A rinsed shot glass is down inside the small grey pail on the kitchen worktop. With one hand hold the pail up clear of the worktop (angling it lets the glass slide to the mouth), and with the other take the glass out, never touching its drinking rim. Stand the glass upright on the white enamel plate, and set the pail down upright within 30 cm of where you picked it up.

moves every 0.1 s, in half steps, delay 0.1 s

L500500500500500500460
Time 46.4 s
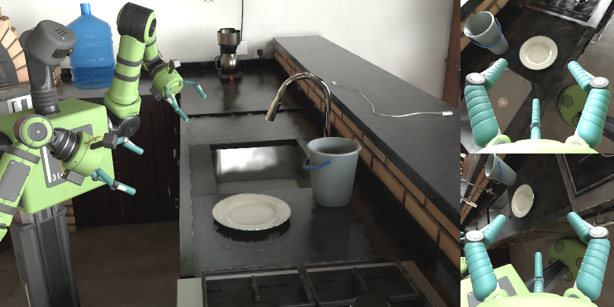C521 R442612507570561537528525407102e370634458 L467608622557559443445476420102e438540594

L501498505502496504460
L505498515504492509460
L514492531510480519460
L523486548514466531481
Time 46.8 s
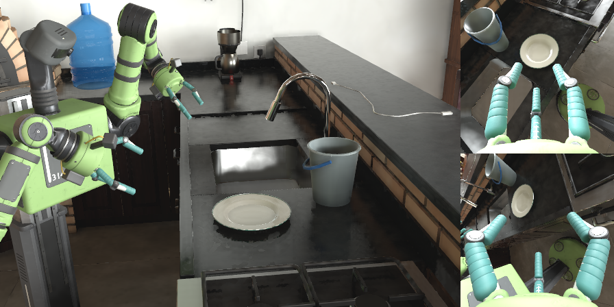C521 R442612507570561537528525407102e370634458 L468608624557563447450475417047e440541592

L532474560520450546500e553542431
L541464565523434557500e552552421
L546454561524420558500
L547450550526410554500
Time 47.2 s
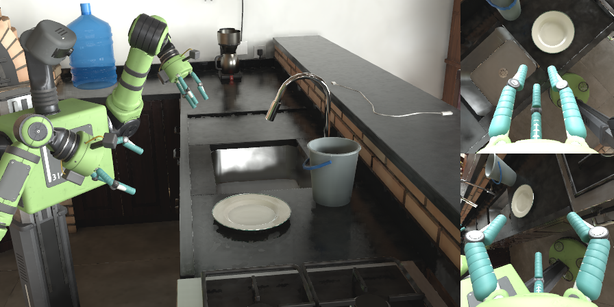C521 R442612507570561537528525407102e370634458 L474602635547585476490478403041e449550579

L546448536531404546500
L544452523538402538500
L540456514546402529500
L534460508554404519500
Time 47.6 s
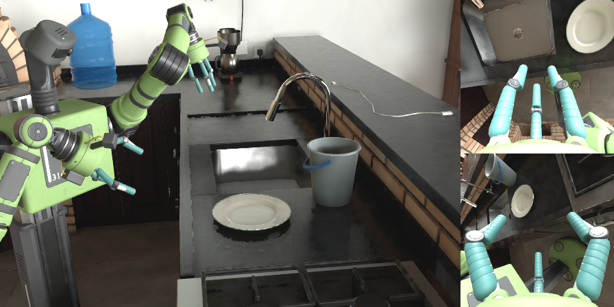C521 R442612507570561537528525407102e370634458 L482593641525595518549504413041e463569567

L530464504563410511500
L525468501570416506500
L524472495576422504500
L520474493581426503500
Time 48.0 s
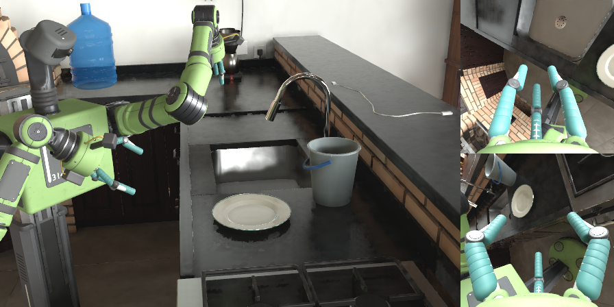C521 R442612506570561537528525407102e370634458 L487587641499578562584535458041e472594561

L518474492587432501500
L516476488591436502500
L515476486596440502500
L516476484599442504500
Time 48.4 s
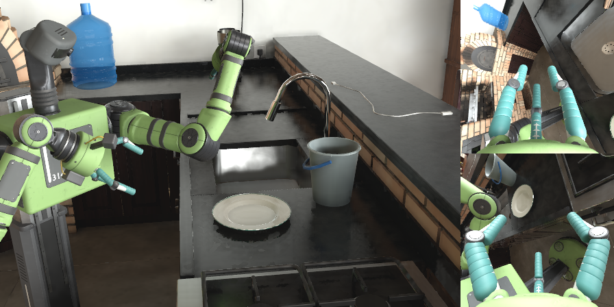C521 R442612506570561537528525407102e370634458 L490582638467536587589542517041e478621567

L515476481601444505500
L516478479603448506500
L517480475602452508500
L518482473601456509500
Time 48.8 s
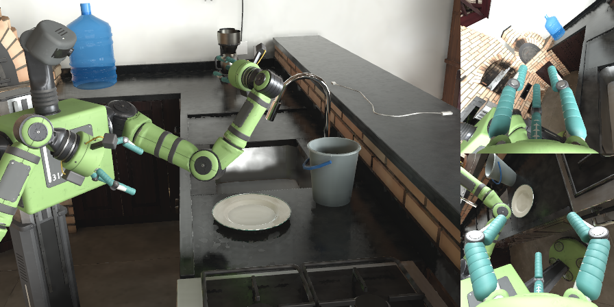C521 R442612507570561537528525407102e370634458 L493578634436474573572514568041e481641586

L518484469598458510500
L521484468595460511500
L522488466591464511500
L524490466587466513500
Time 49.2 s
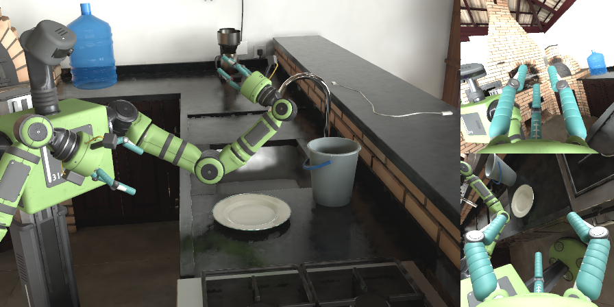C521 R442612507570561537528525407102e370634458 L497575628426439530554473579041e481649610

L526492462584468514500
L527494460582470515500
L530496460577472514500
L531500458574472515500
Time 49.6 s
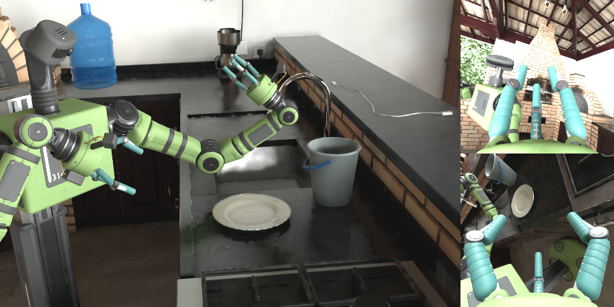C521 R442612507570561537528525407102e370634458 L501575622430430488545443569041e479647629

L535504455572472516500
L538506455568472514500
L543510453565472514500
L546514452564472513500e492438562
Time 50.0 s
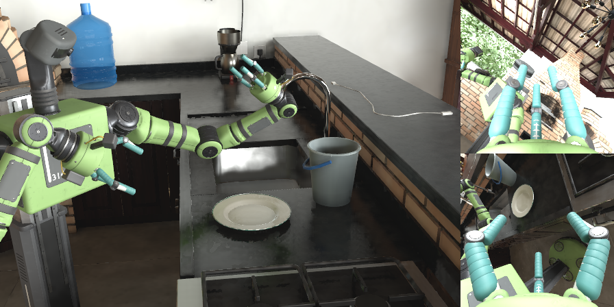C521 R442612507570561537528525407102e370634458 L508576614441438448541422547041e477639643

L550520448562472512500e493436552
L553526447560472509500
L558534448558470503500
L563542451557468501500
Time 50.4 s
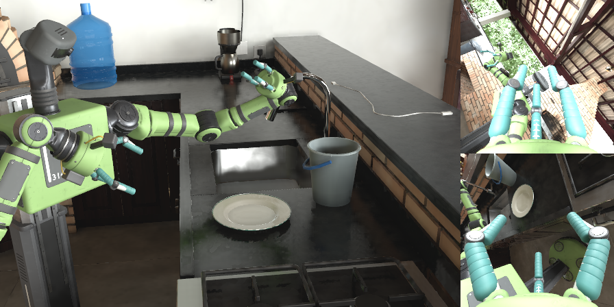C521 R442612507570561537528525407102e370634458 L518581604457464417540410519041e477628650

L567550455558466496500
L570558459556466491500
L573564466557466482500
L572570470558468476500
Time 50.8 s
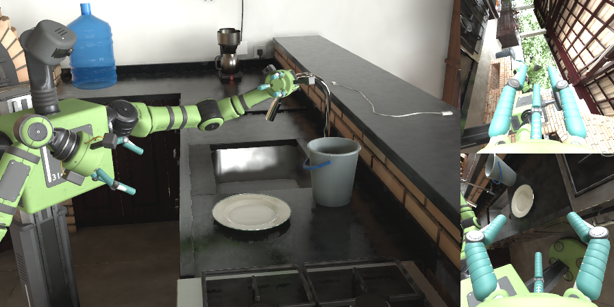C521 R442612507570561537528525407102e370634458 L531591597475497403532405494041e480619648

L574572476558470467500
L572576483560474460500
L571576492559478453500
L566574501558482448500
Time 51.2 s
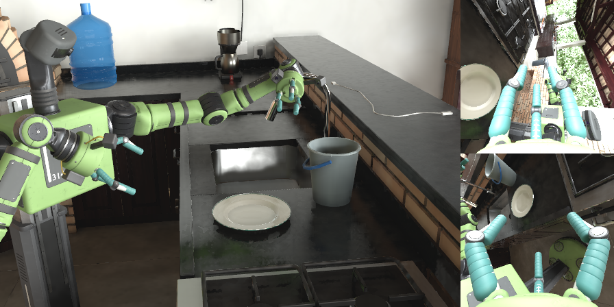C521 R442612507570561537528525407102e370634458 L543605594494536407512407464041e483614644

L562570508554488446500
L556564516551492446500
L548556521548496449500
L542548524543498453500
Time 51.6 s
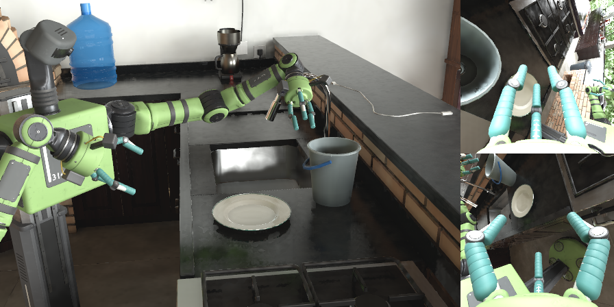C521 R442612506570561537528525407102e370634458 L552615596512559420489421440041e482612644

L534538522536502461500
L528530520531502467500
L521524516524502474500
L514518515518502480500
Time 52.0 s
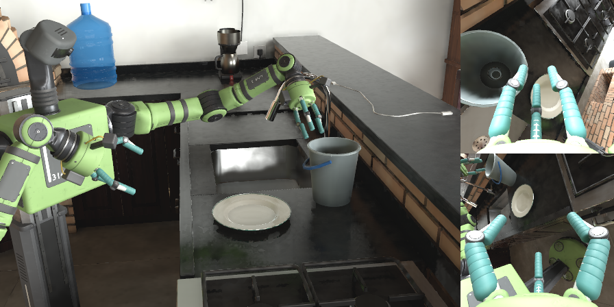C521 R442612507570561537528525407102e370634458 L557621600525570433472439426041e481613647

L509512512511502485500
L507506508508502491500
hold
L502502501
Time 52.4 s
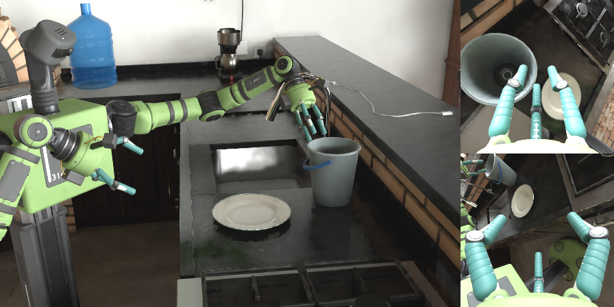C521 R442612507570561537528525407102e370634458 L559623602529572437467445423041e480613648

hold
hold
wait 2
L499508497
L497518494500498500500
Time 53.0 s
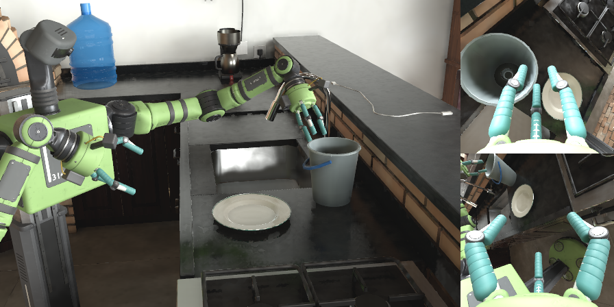C521 R442612507570561537528525407102e370634458 L559623602529572437467445423041e480613648

L493536492
L493552492500496500500
L494562494
L498564496
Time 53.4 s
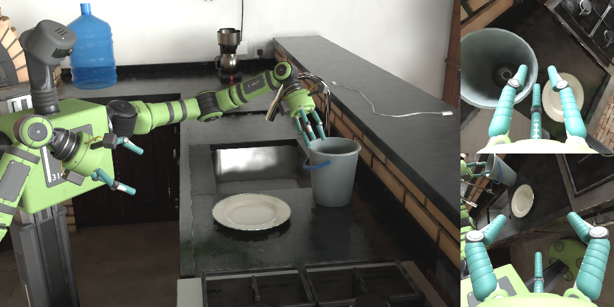C521 R442612507570561537528525407102e370634458 L558630600531572437469445422041e477615653

L501556498
L503546499500500500485
L504532500
L503520502
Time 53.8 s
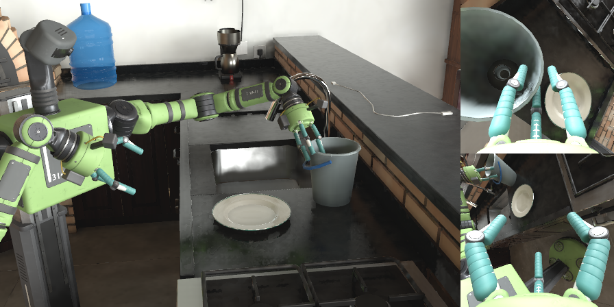C521 R442612507570561537528525407102e370634458 L558640600531572437469445422026e475616655

L502510501
hold
hold
L500500500500500500474
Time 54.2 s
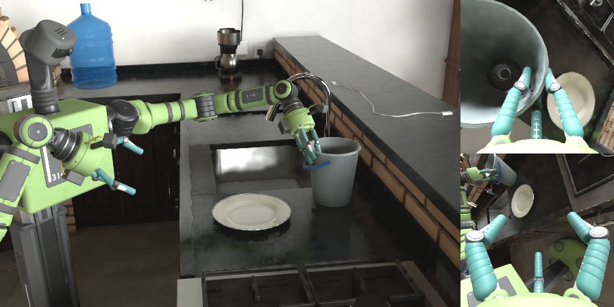C521 R442612507570561537528525407102e370634458 L558641600531572437469445422026e475616655

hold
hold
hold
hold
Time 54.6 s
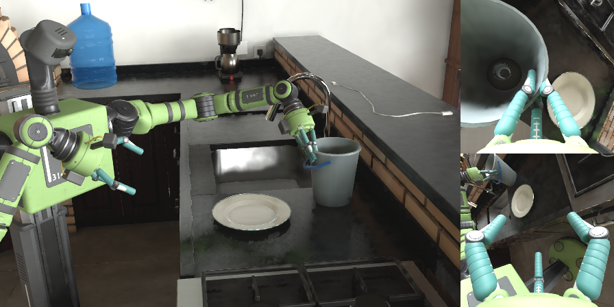C521 R442612507570561537528525407102e370634458 L558641600531572437469445422007e475616655

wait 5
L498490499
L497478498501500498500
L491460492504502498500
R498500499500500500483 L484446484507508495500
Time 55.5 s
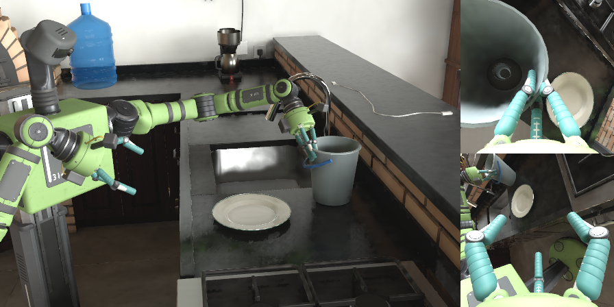C521 R443613507570561537528525407102e370634458 L558639600530572438469446422007e476616655

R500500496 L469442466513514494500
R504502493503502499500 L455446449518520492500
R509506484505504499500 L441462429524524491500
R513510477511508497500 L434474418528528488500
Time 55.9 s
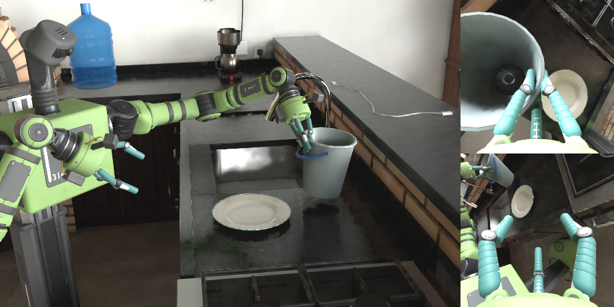C521 R443613506571560537527526407085e369635459 L551629592527577442459455421011e478615652

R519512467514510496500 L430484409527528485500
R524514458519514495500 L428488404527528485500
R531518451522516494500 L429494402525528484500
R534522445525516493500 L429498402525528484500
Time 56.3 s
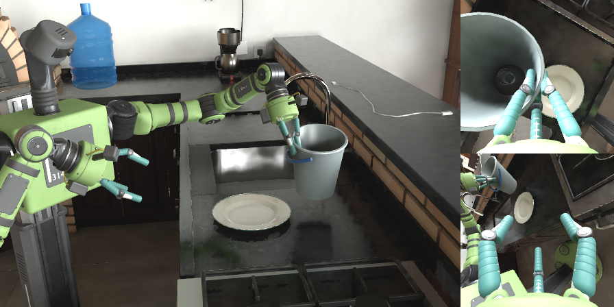C521 R447615499575554538521535409085e366640459 L538627576525584452442473423011e482616646

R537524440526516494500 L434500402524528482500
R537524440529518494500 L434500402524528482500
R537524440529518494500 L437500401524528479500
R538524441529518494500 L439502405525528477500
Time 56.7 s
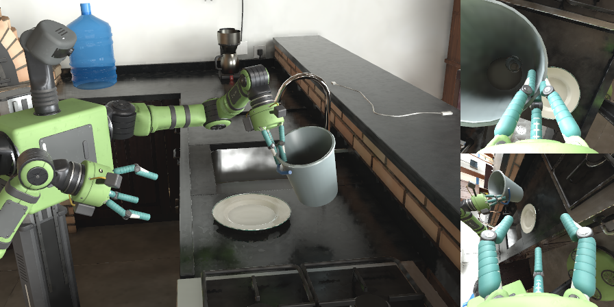C521 R454620488581545538513549414085e362647462 L527628558527588460428491431007e487617634

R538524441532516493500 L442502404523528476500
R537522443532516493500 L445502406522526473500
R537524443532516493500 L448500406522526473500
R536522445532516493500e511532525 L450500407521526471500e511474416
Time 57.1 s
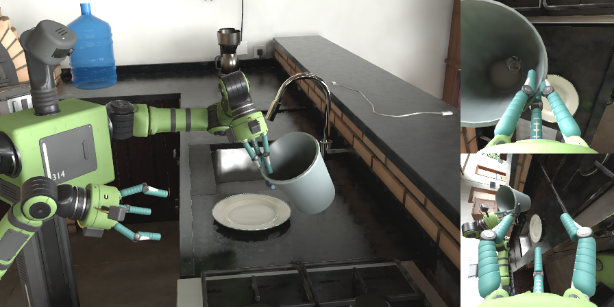C521 R461624477587533538507566426085e361652465 L516628540536588469417515446007e490616618

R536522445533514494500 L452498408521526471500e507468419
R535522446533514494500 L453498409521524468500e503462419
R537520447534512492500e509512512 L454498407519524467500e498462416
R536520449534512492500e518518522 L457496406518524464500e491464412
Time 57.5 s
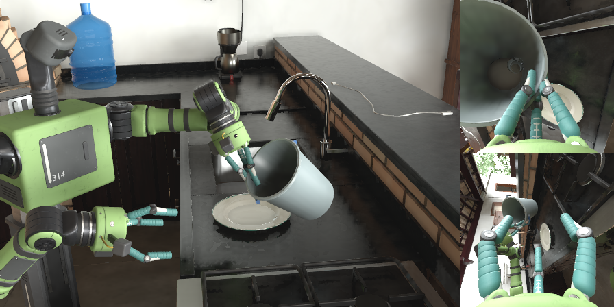C521 R468628467591521537505580441085e364657469 L507628523548584474415537462007e491610603

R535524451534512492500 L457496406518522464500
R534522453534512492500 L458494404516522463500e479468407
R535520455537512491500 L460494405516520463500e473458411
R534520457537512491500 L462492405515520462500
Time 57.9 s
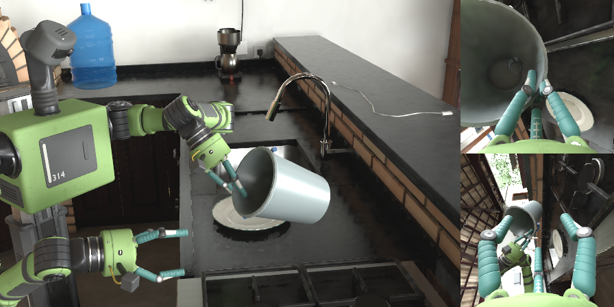C521 R474632459594508533506591459085e368660473 L500628506562574475422558478007e488604586

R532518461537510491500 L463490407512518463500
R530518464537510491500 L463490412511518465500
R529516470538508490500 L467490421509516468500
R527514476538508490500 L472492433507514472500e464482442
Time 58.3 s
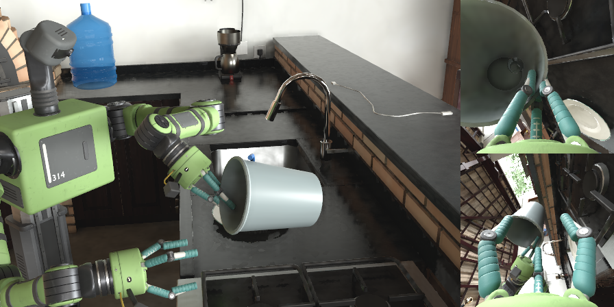C521 R479635453596497529510597478085e373662477 L495627493572564474432572489007e480600571

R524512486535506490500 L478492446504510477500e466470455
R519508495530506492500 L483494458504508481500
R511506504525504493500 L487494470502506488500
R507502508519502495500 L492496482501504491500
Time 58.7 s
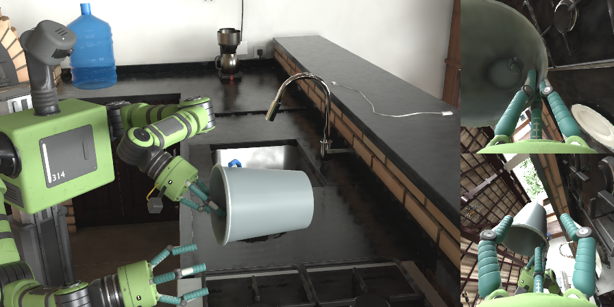C521 R483637451596486525515599497085e377664481 L491626484578556471440580495007e475596564

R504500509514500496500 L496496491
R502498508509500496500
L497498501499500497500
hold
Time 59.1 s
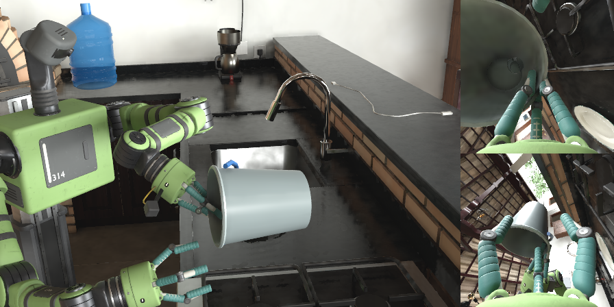C521 R483637453596482523517598504085e377665483 L491626483578555471442581495007e474596564

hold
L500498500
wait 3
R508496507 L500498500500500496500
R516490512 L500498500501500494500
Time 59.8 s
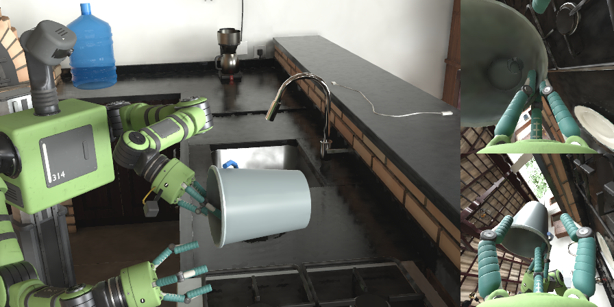C521 R483637453596482523517598504085e378665483 L491626483579554471442581495007e474596563

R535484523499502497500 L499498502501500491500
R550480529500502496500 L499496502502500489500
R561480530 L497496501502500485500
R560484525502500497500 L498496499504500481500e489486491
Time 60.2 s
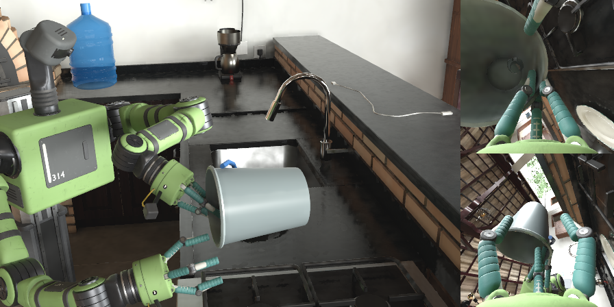C521 R491634457595480523519598504085e383663485 L491625483581550471446584496007e474596563

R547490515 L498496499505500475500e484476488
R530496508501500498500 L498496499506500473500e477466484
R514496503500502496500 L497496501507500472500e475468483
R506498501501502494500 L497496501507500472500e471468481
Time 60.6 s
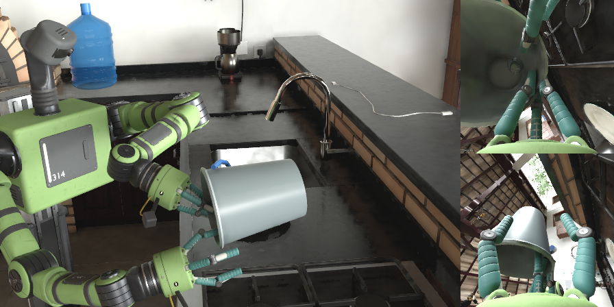C521 R498632459595478522521598505085e389660487 L491625483589537473461592500007e470591560

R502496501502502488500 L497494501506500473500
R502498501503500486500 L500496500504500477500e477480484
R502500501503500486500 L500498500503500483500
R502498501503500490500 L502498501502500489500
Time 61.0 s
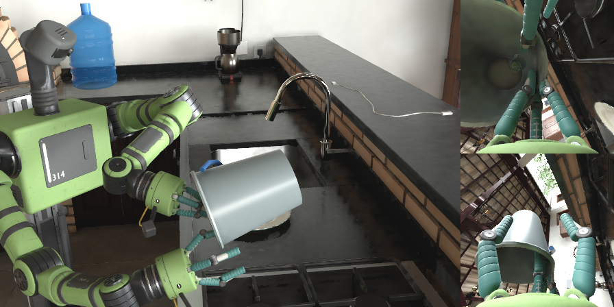C521 R499632459593471522528596506085e391660489 L491625483593527474473596502007e466587558

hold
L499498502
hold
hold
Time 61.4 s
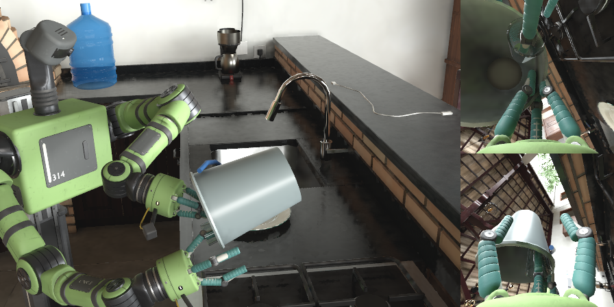C521 R499632459593469521530595507085e391660490 L491625483593525474474597503007e466587557

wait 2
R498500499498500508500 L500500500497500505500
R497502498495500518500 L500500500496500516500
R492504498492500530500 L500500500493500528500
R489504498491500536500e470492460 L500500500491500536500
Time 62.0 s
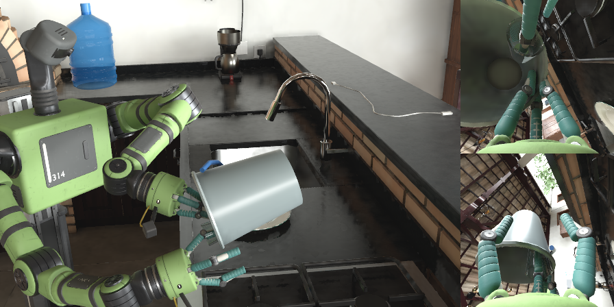C521 R498632459596481522518598504085e389660487 L491625483590536473463593501007e467587559

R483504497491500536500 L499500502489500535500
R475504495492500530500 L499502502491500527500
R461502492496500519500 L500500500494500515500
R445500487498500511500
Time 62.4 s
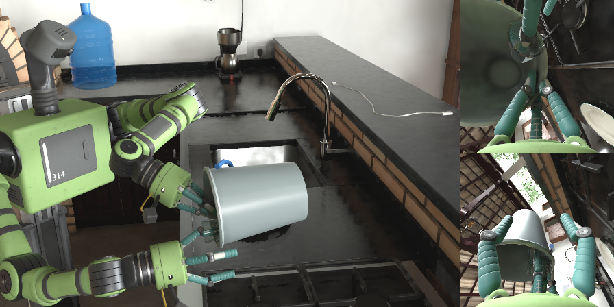C521 R493633458597498522502600500085e383659480 L491625483583548472449586496007e470587562

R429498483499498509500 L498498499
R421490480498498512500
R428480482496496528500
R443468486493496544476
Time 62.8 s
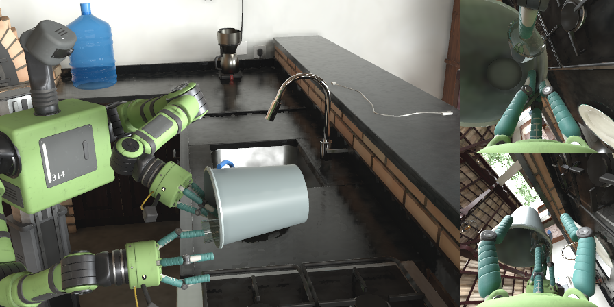C521 R482632455597506523494600499085e373659475 L491625483583548472449586496007e471587563

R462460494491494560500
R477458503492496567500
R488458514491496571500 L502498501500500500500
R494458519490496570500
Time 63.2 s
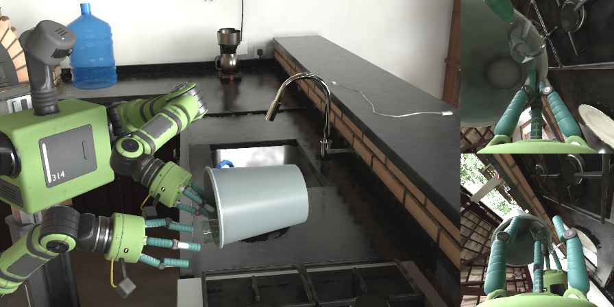C521 R477625455587543525457590494061e374641463 L491626483583548472449586496007e471587562

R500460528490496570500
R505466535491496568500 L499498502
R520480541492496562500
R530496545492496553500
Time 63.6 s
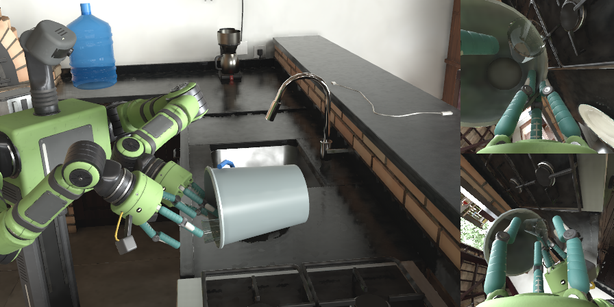C521 R478619461561575524425565489061e389618464 L491625483583549472448585496007e471587563

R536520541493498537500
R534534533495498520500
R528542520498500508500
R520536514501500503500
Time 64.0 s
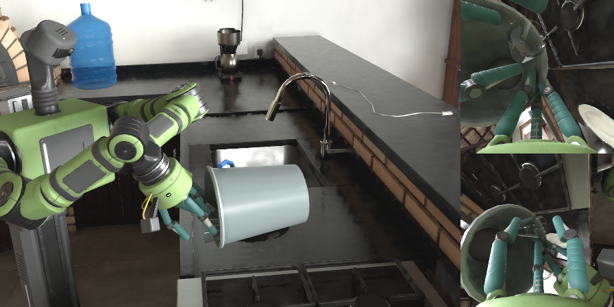C521 R484624467547586522415550486061e399610471 L491625483583549472448585496007e471587563

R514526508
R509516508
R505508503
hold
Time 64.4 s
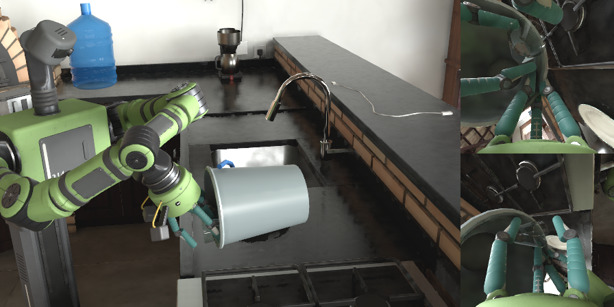C521 R486627468546586522414550486061e400611472 L491626483583549472448585497007e471587563

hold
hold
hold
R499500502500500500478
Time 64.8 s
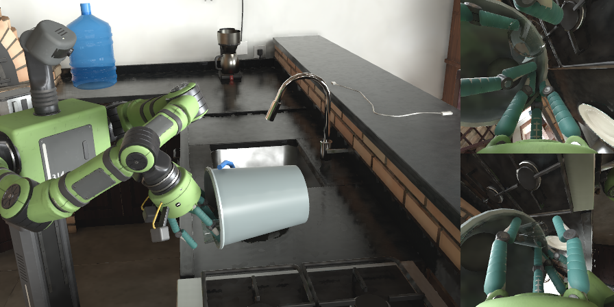C521 R486627468547586522415550486061e400611472 L491626483583549472448585497007e471587562

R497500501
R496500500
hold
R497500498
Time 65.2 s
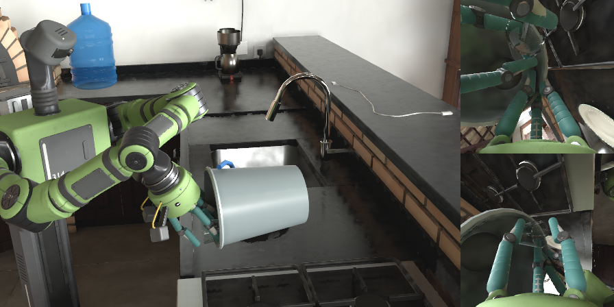C521 R485627468547586522415550486047e399612472 L491626483582549472448585497007e471587563

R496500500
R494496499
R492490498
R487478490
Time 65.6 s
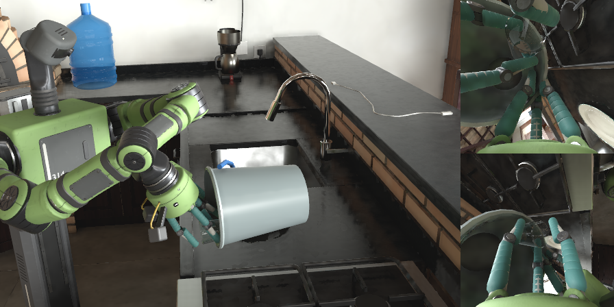C521 R484627467546586522414550486047e399612471 L491625483583549472448585496007e471587563

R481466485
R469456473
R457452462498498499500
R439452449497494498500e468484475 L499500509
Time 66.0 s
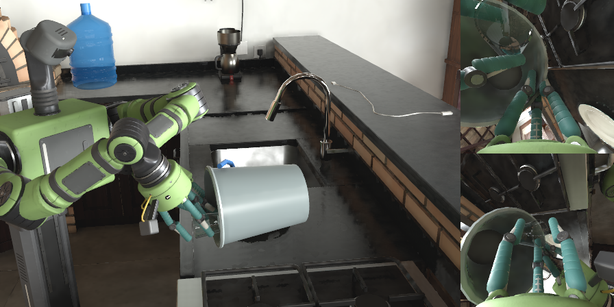C521 R480620463547586522415550486047e396608469 L491625483583549472448585496007e471587563

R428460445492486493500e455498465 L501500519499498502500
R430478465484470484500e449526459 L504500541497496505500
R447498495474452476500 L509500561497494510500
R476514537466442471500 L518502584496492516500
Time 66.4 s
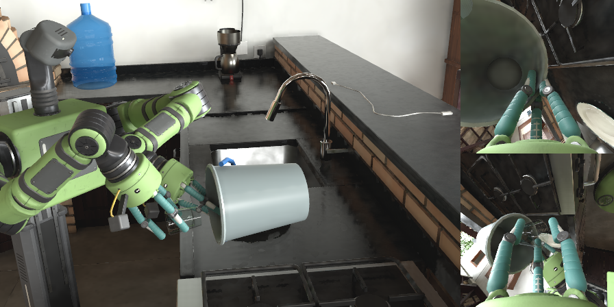C521 R467616457551583522425556463047e388611463 L492626490581552473445583494007e474586567

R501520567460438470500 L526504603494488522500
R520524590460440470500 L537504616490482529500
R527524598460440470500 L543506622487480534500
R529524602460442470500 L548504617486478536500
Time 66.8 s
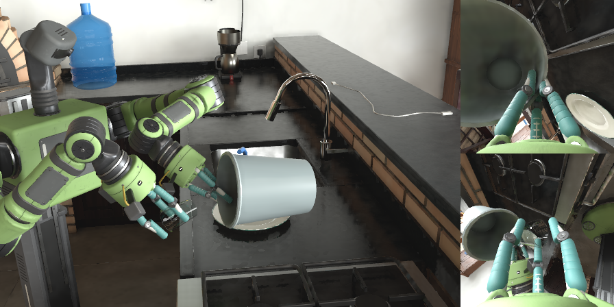C521 R470620470557579521451553431047e385620462 L497626507574563476434573485007e483587585

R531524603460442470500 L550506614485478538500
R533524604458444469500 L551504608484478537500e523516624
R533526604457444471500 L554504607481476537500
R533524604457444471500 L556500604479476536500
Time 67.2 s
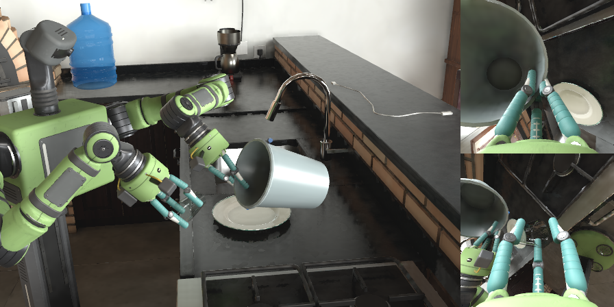C521 R476625490564573522494534406047e387627464 L508627529558578478420550467007e488590607

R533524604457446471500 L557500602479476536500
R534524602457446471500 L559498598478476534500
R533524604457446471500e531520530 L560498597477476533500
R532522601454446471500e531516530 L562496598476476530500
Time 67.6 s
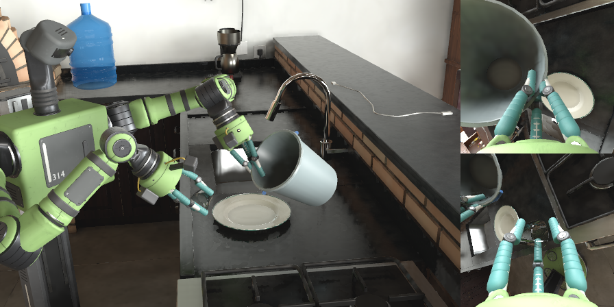C521 R482628506568569525525510404047e391630469 L517628545545586475417529452007e488596627

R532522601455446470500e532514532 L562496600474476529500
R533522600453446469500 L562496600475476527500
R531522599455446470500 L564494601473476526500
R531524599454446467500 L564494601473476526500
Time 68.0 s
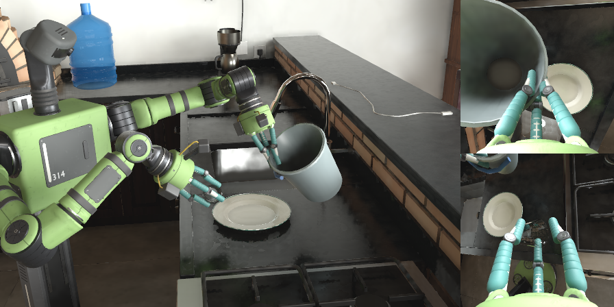C521 R489633526572563530557472422047e397632474 L530627564531588465423502436007e483600641

R531524599454446467500 L566494602472474525500
R531524599455446465500 L567498601470474524500
R529524598455446465500 L569498602469474522500
R530526596455448465500 L568502599469476522500
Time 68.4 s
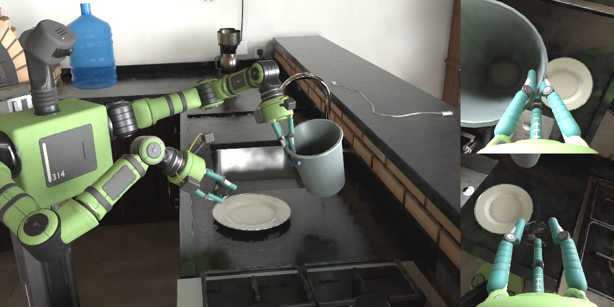C521 R494637542573558536568445451047e403632480 L540627580524586455434480428007e479604650

R530528596456448463500 L565504595468476519500
R530530596457448462500 L560512585469476517500
R529532595457448462500 L552520574473478515500
R530538593457450462500 L543530557477482512500
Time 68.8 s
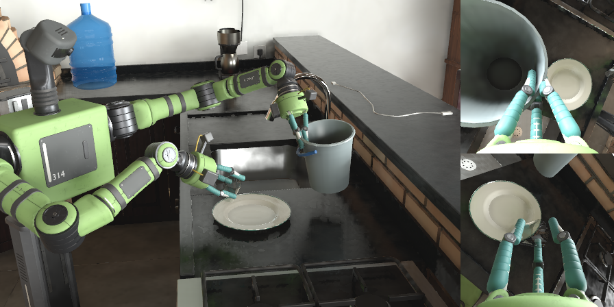C521 R499642559573553544562422491047e409631488 L551629596521579442448459425007e477606653

R528546588460454461500 L534538545481484510500
R525558577465460464500 L524544530485488505500
R519564564471468470500 L515544518491492504500
R511568541481478480500 L506536506
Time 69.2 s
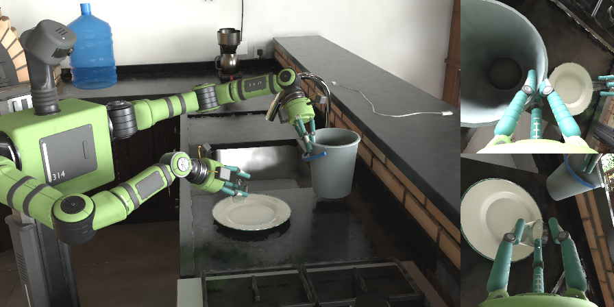C521 R505653575571547552540412526047e413632496 L557637602522573435457448426007e477608653

R506564522490488490500 L502524501
R501550505 L498512499
R500532500 L498502499500500500500
R498516499
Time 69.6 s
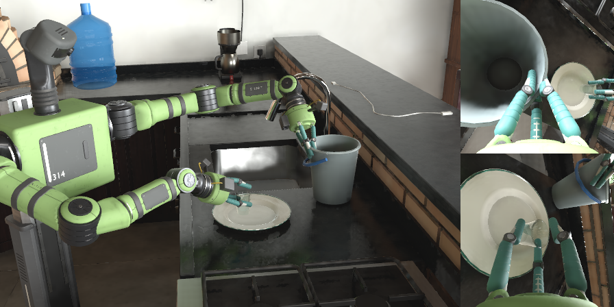C521 R505661576571547553536412530047e413636499 L557639602522573435457448426007e477609654

R500506500500500500500
hold
hold
hold
hold
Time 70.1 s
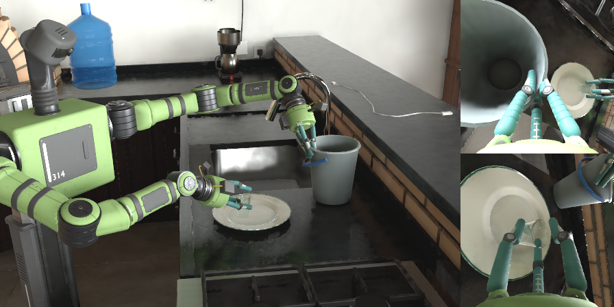C521 R505662576570547553536412530047e413636499 L557639602522573435457447426007e477609654

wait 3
R498502499
R498508499
R498512499
R500514500
R500512500
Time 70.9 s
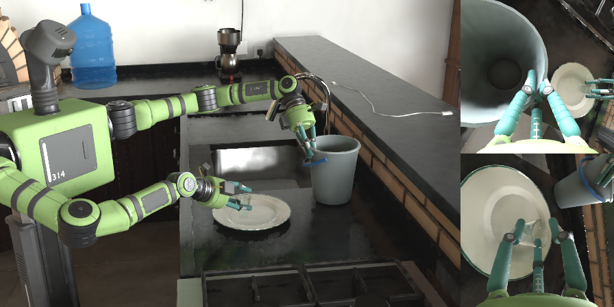C521 R505664576570547553536412530047e413637499 L557639602522573435457447426007e477609654

R500512500
R499512502
R500512500
hold
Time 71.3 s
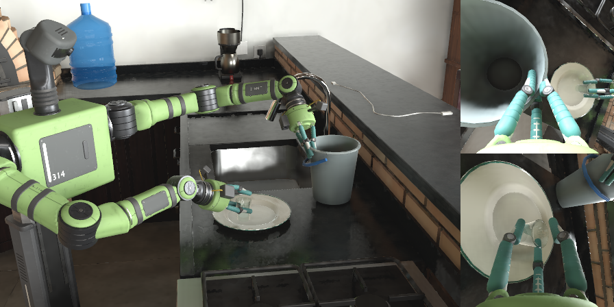C521 R505665577571546553535411530047e412638500 L557639602522573435457447426007e477609654

R500500500
hold
hold
hold
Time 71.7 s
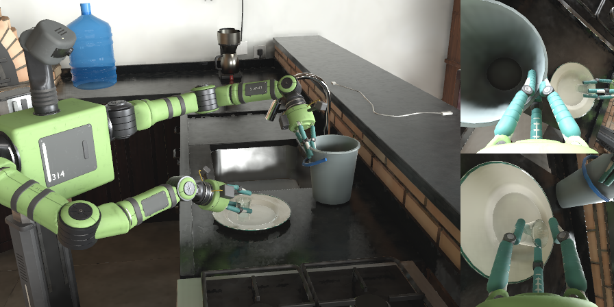C521 R505665577571547553536412530047e412638500 L557639602522573435457447426007e477609654

R498500499
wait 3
R500500500500500500520 L500506500
L500512500
R500498500
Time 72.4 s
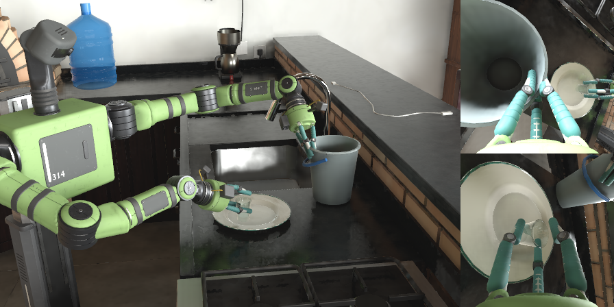C521 R505665577571547553536412530047e412638500 L557640602522573435457447426007e477609654

R498496499
R492492493
R483486486 L500500500500500500527
R468472475
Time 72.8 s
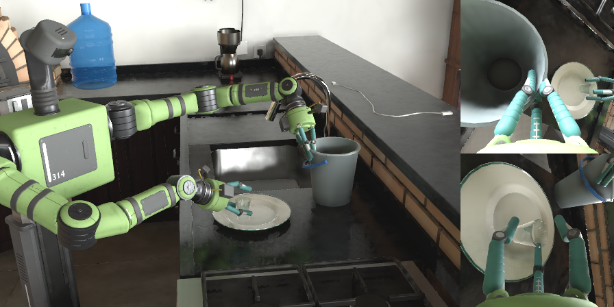C521 R504664576571547553536412530067e412638498 L557641602522573435457447427007e477609654

R454456464
R443434456
R436420452 L498496499500500500506
R441416455 L497488501
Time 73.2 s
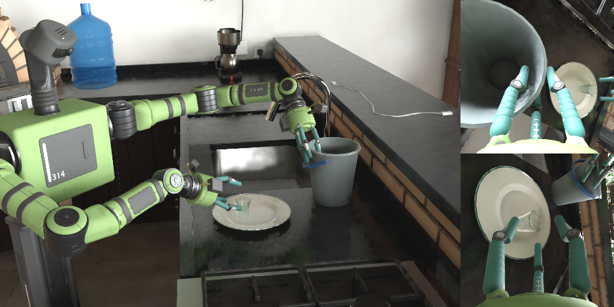C521 R495654569571547553536412530067e407635487 L557641602521573435457447427041e477609654

R448422461 L495476501
R463442472 L494452503
R475460483 L493428508
R488480493 L493402517
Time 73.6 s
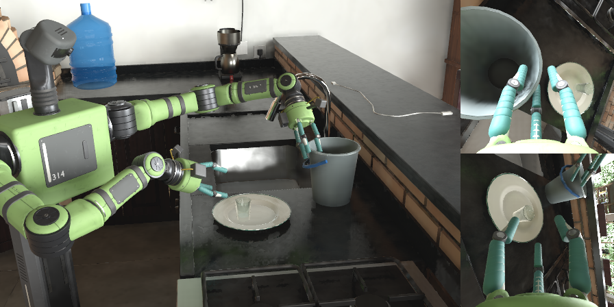C521 R487642563571547553536412530067e403630479 L555632603522573435457447427041e477608654

R495492497 L492392526
L492396534
L491408536
L492434530
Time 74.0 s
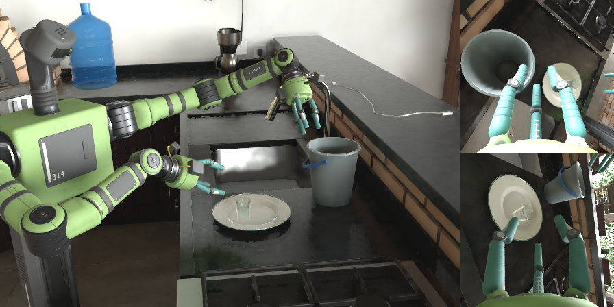C521 R486642562571547553536412530067e403629479 L554615608522573435457447427041e478603650

L494456522
L498480512
hold
hold
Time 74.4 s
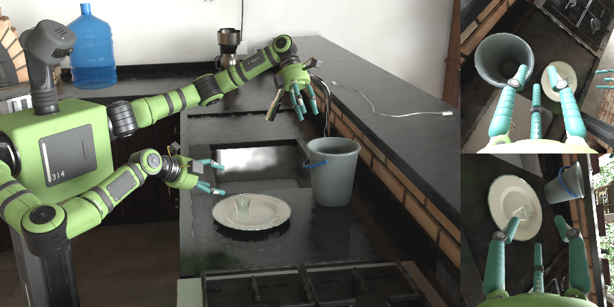C521 R486642562571547553536412530067e403629479 L553610611521573435457447427041e479600649

hold
hold
hold
L503502499
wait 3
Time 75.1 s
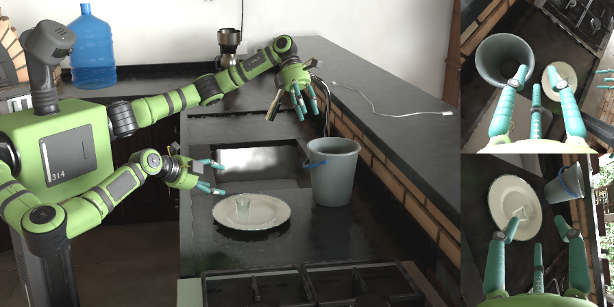C521 R487642562571547553536412530067e403629479 L554610611521573435457447427041e479600649

hold
hold
hold
hold
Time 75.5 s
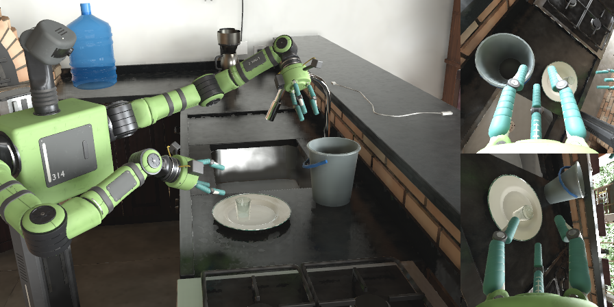C521 R486642562571547553536412530067e403629479 L554610611521573435457447427041e479600649

hold
hold
hold
hold
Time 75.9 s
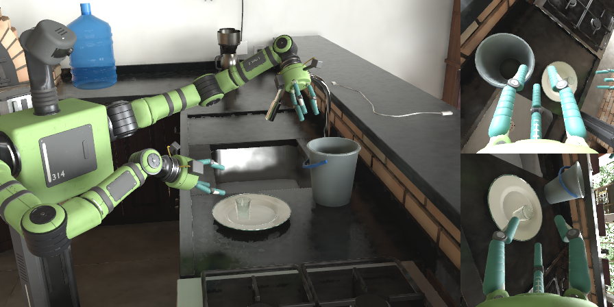C521 R486642562571547553536412530067e403629479 L554610611521573435457447427041e479600649

done
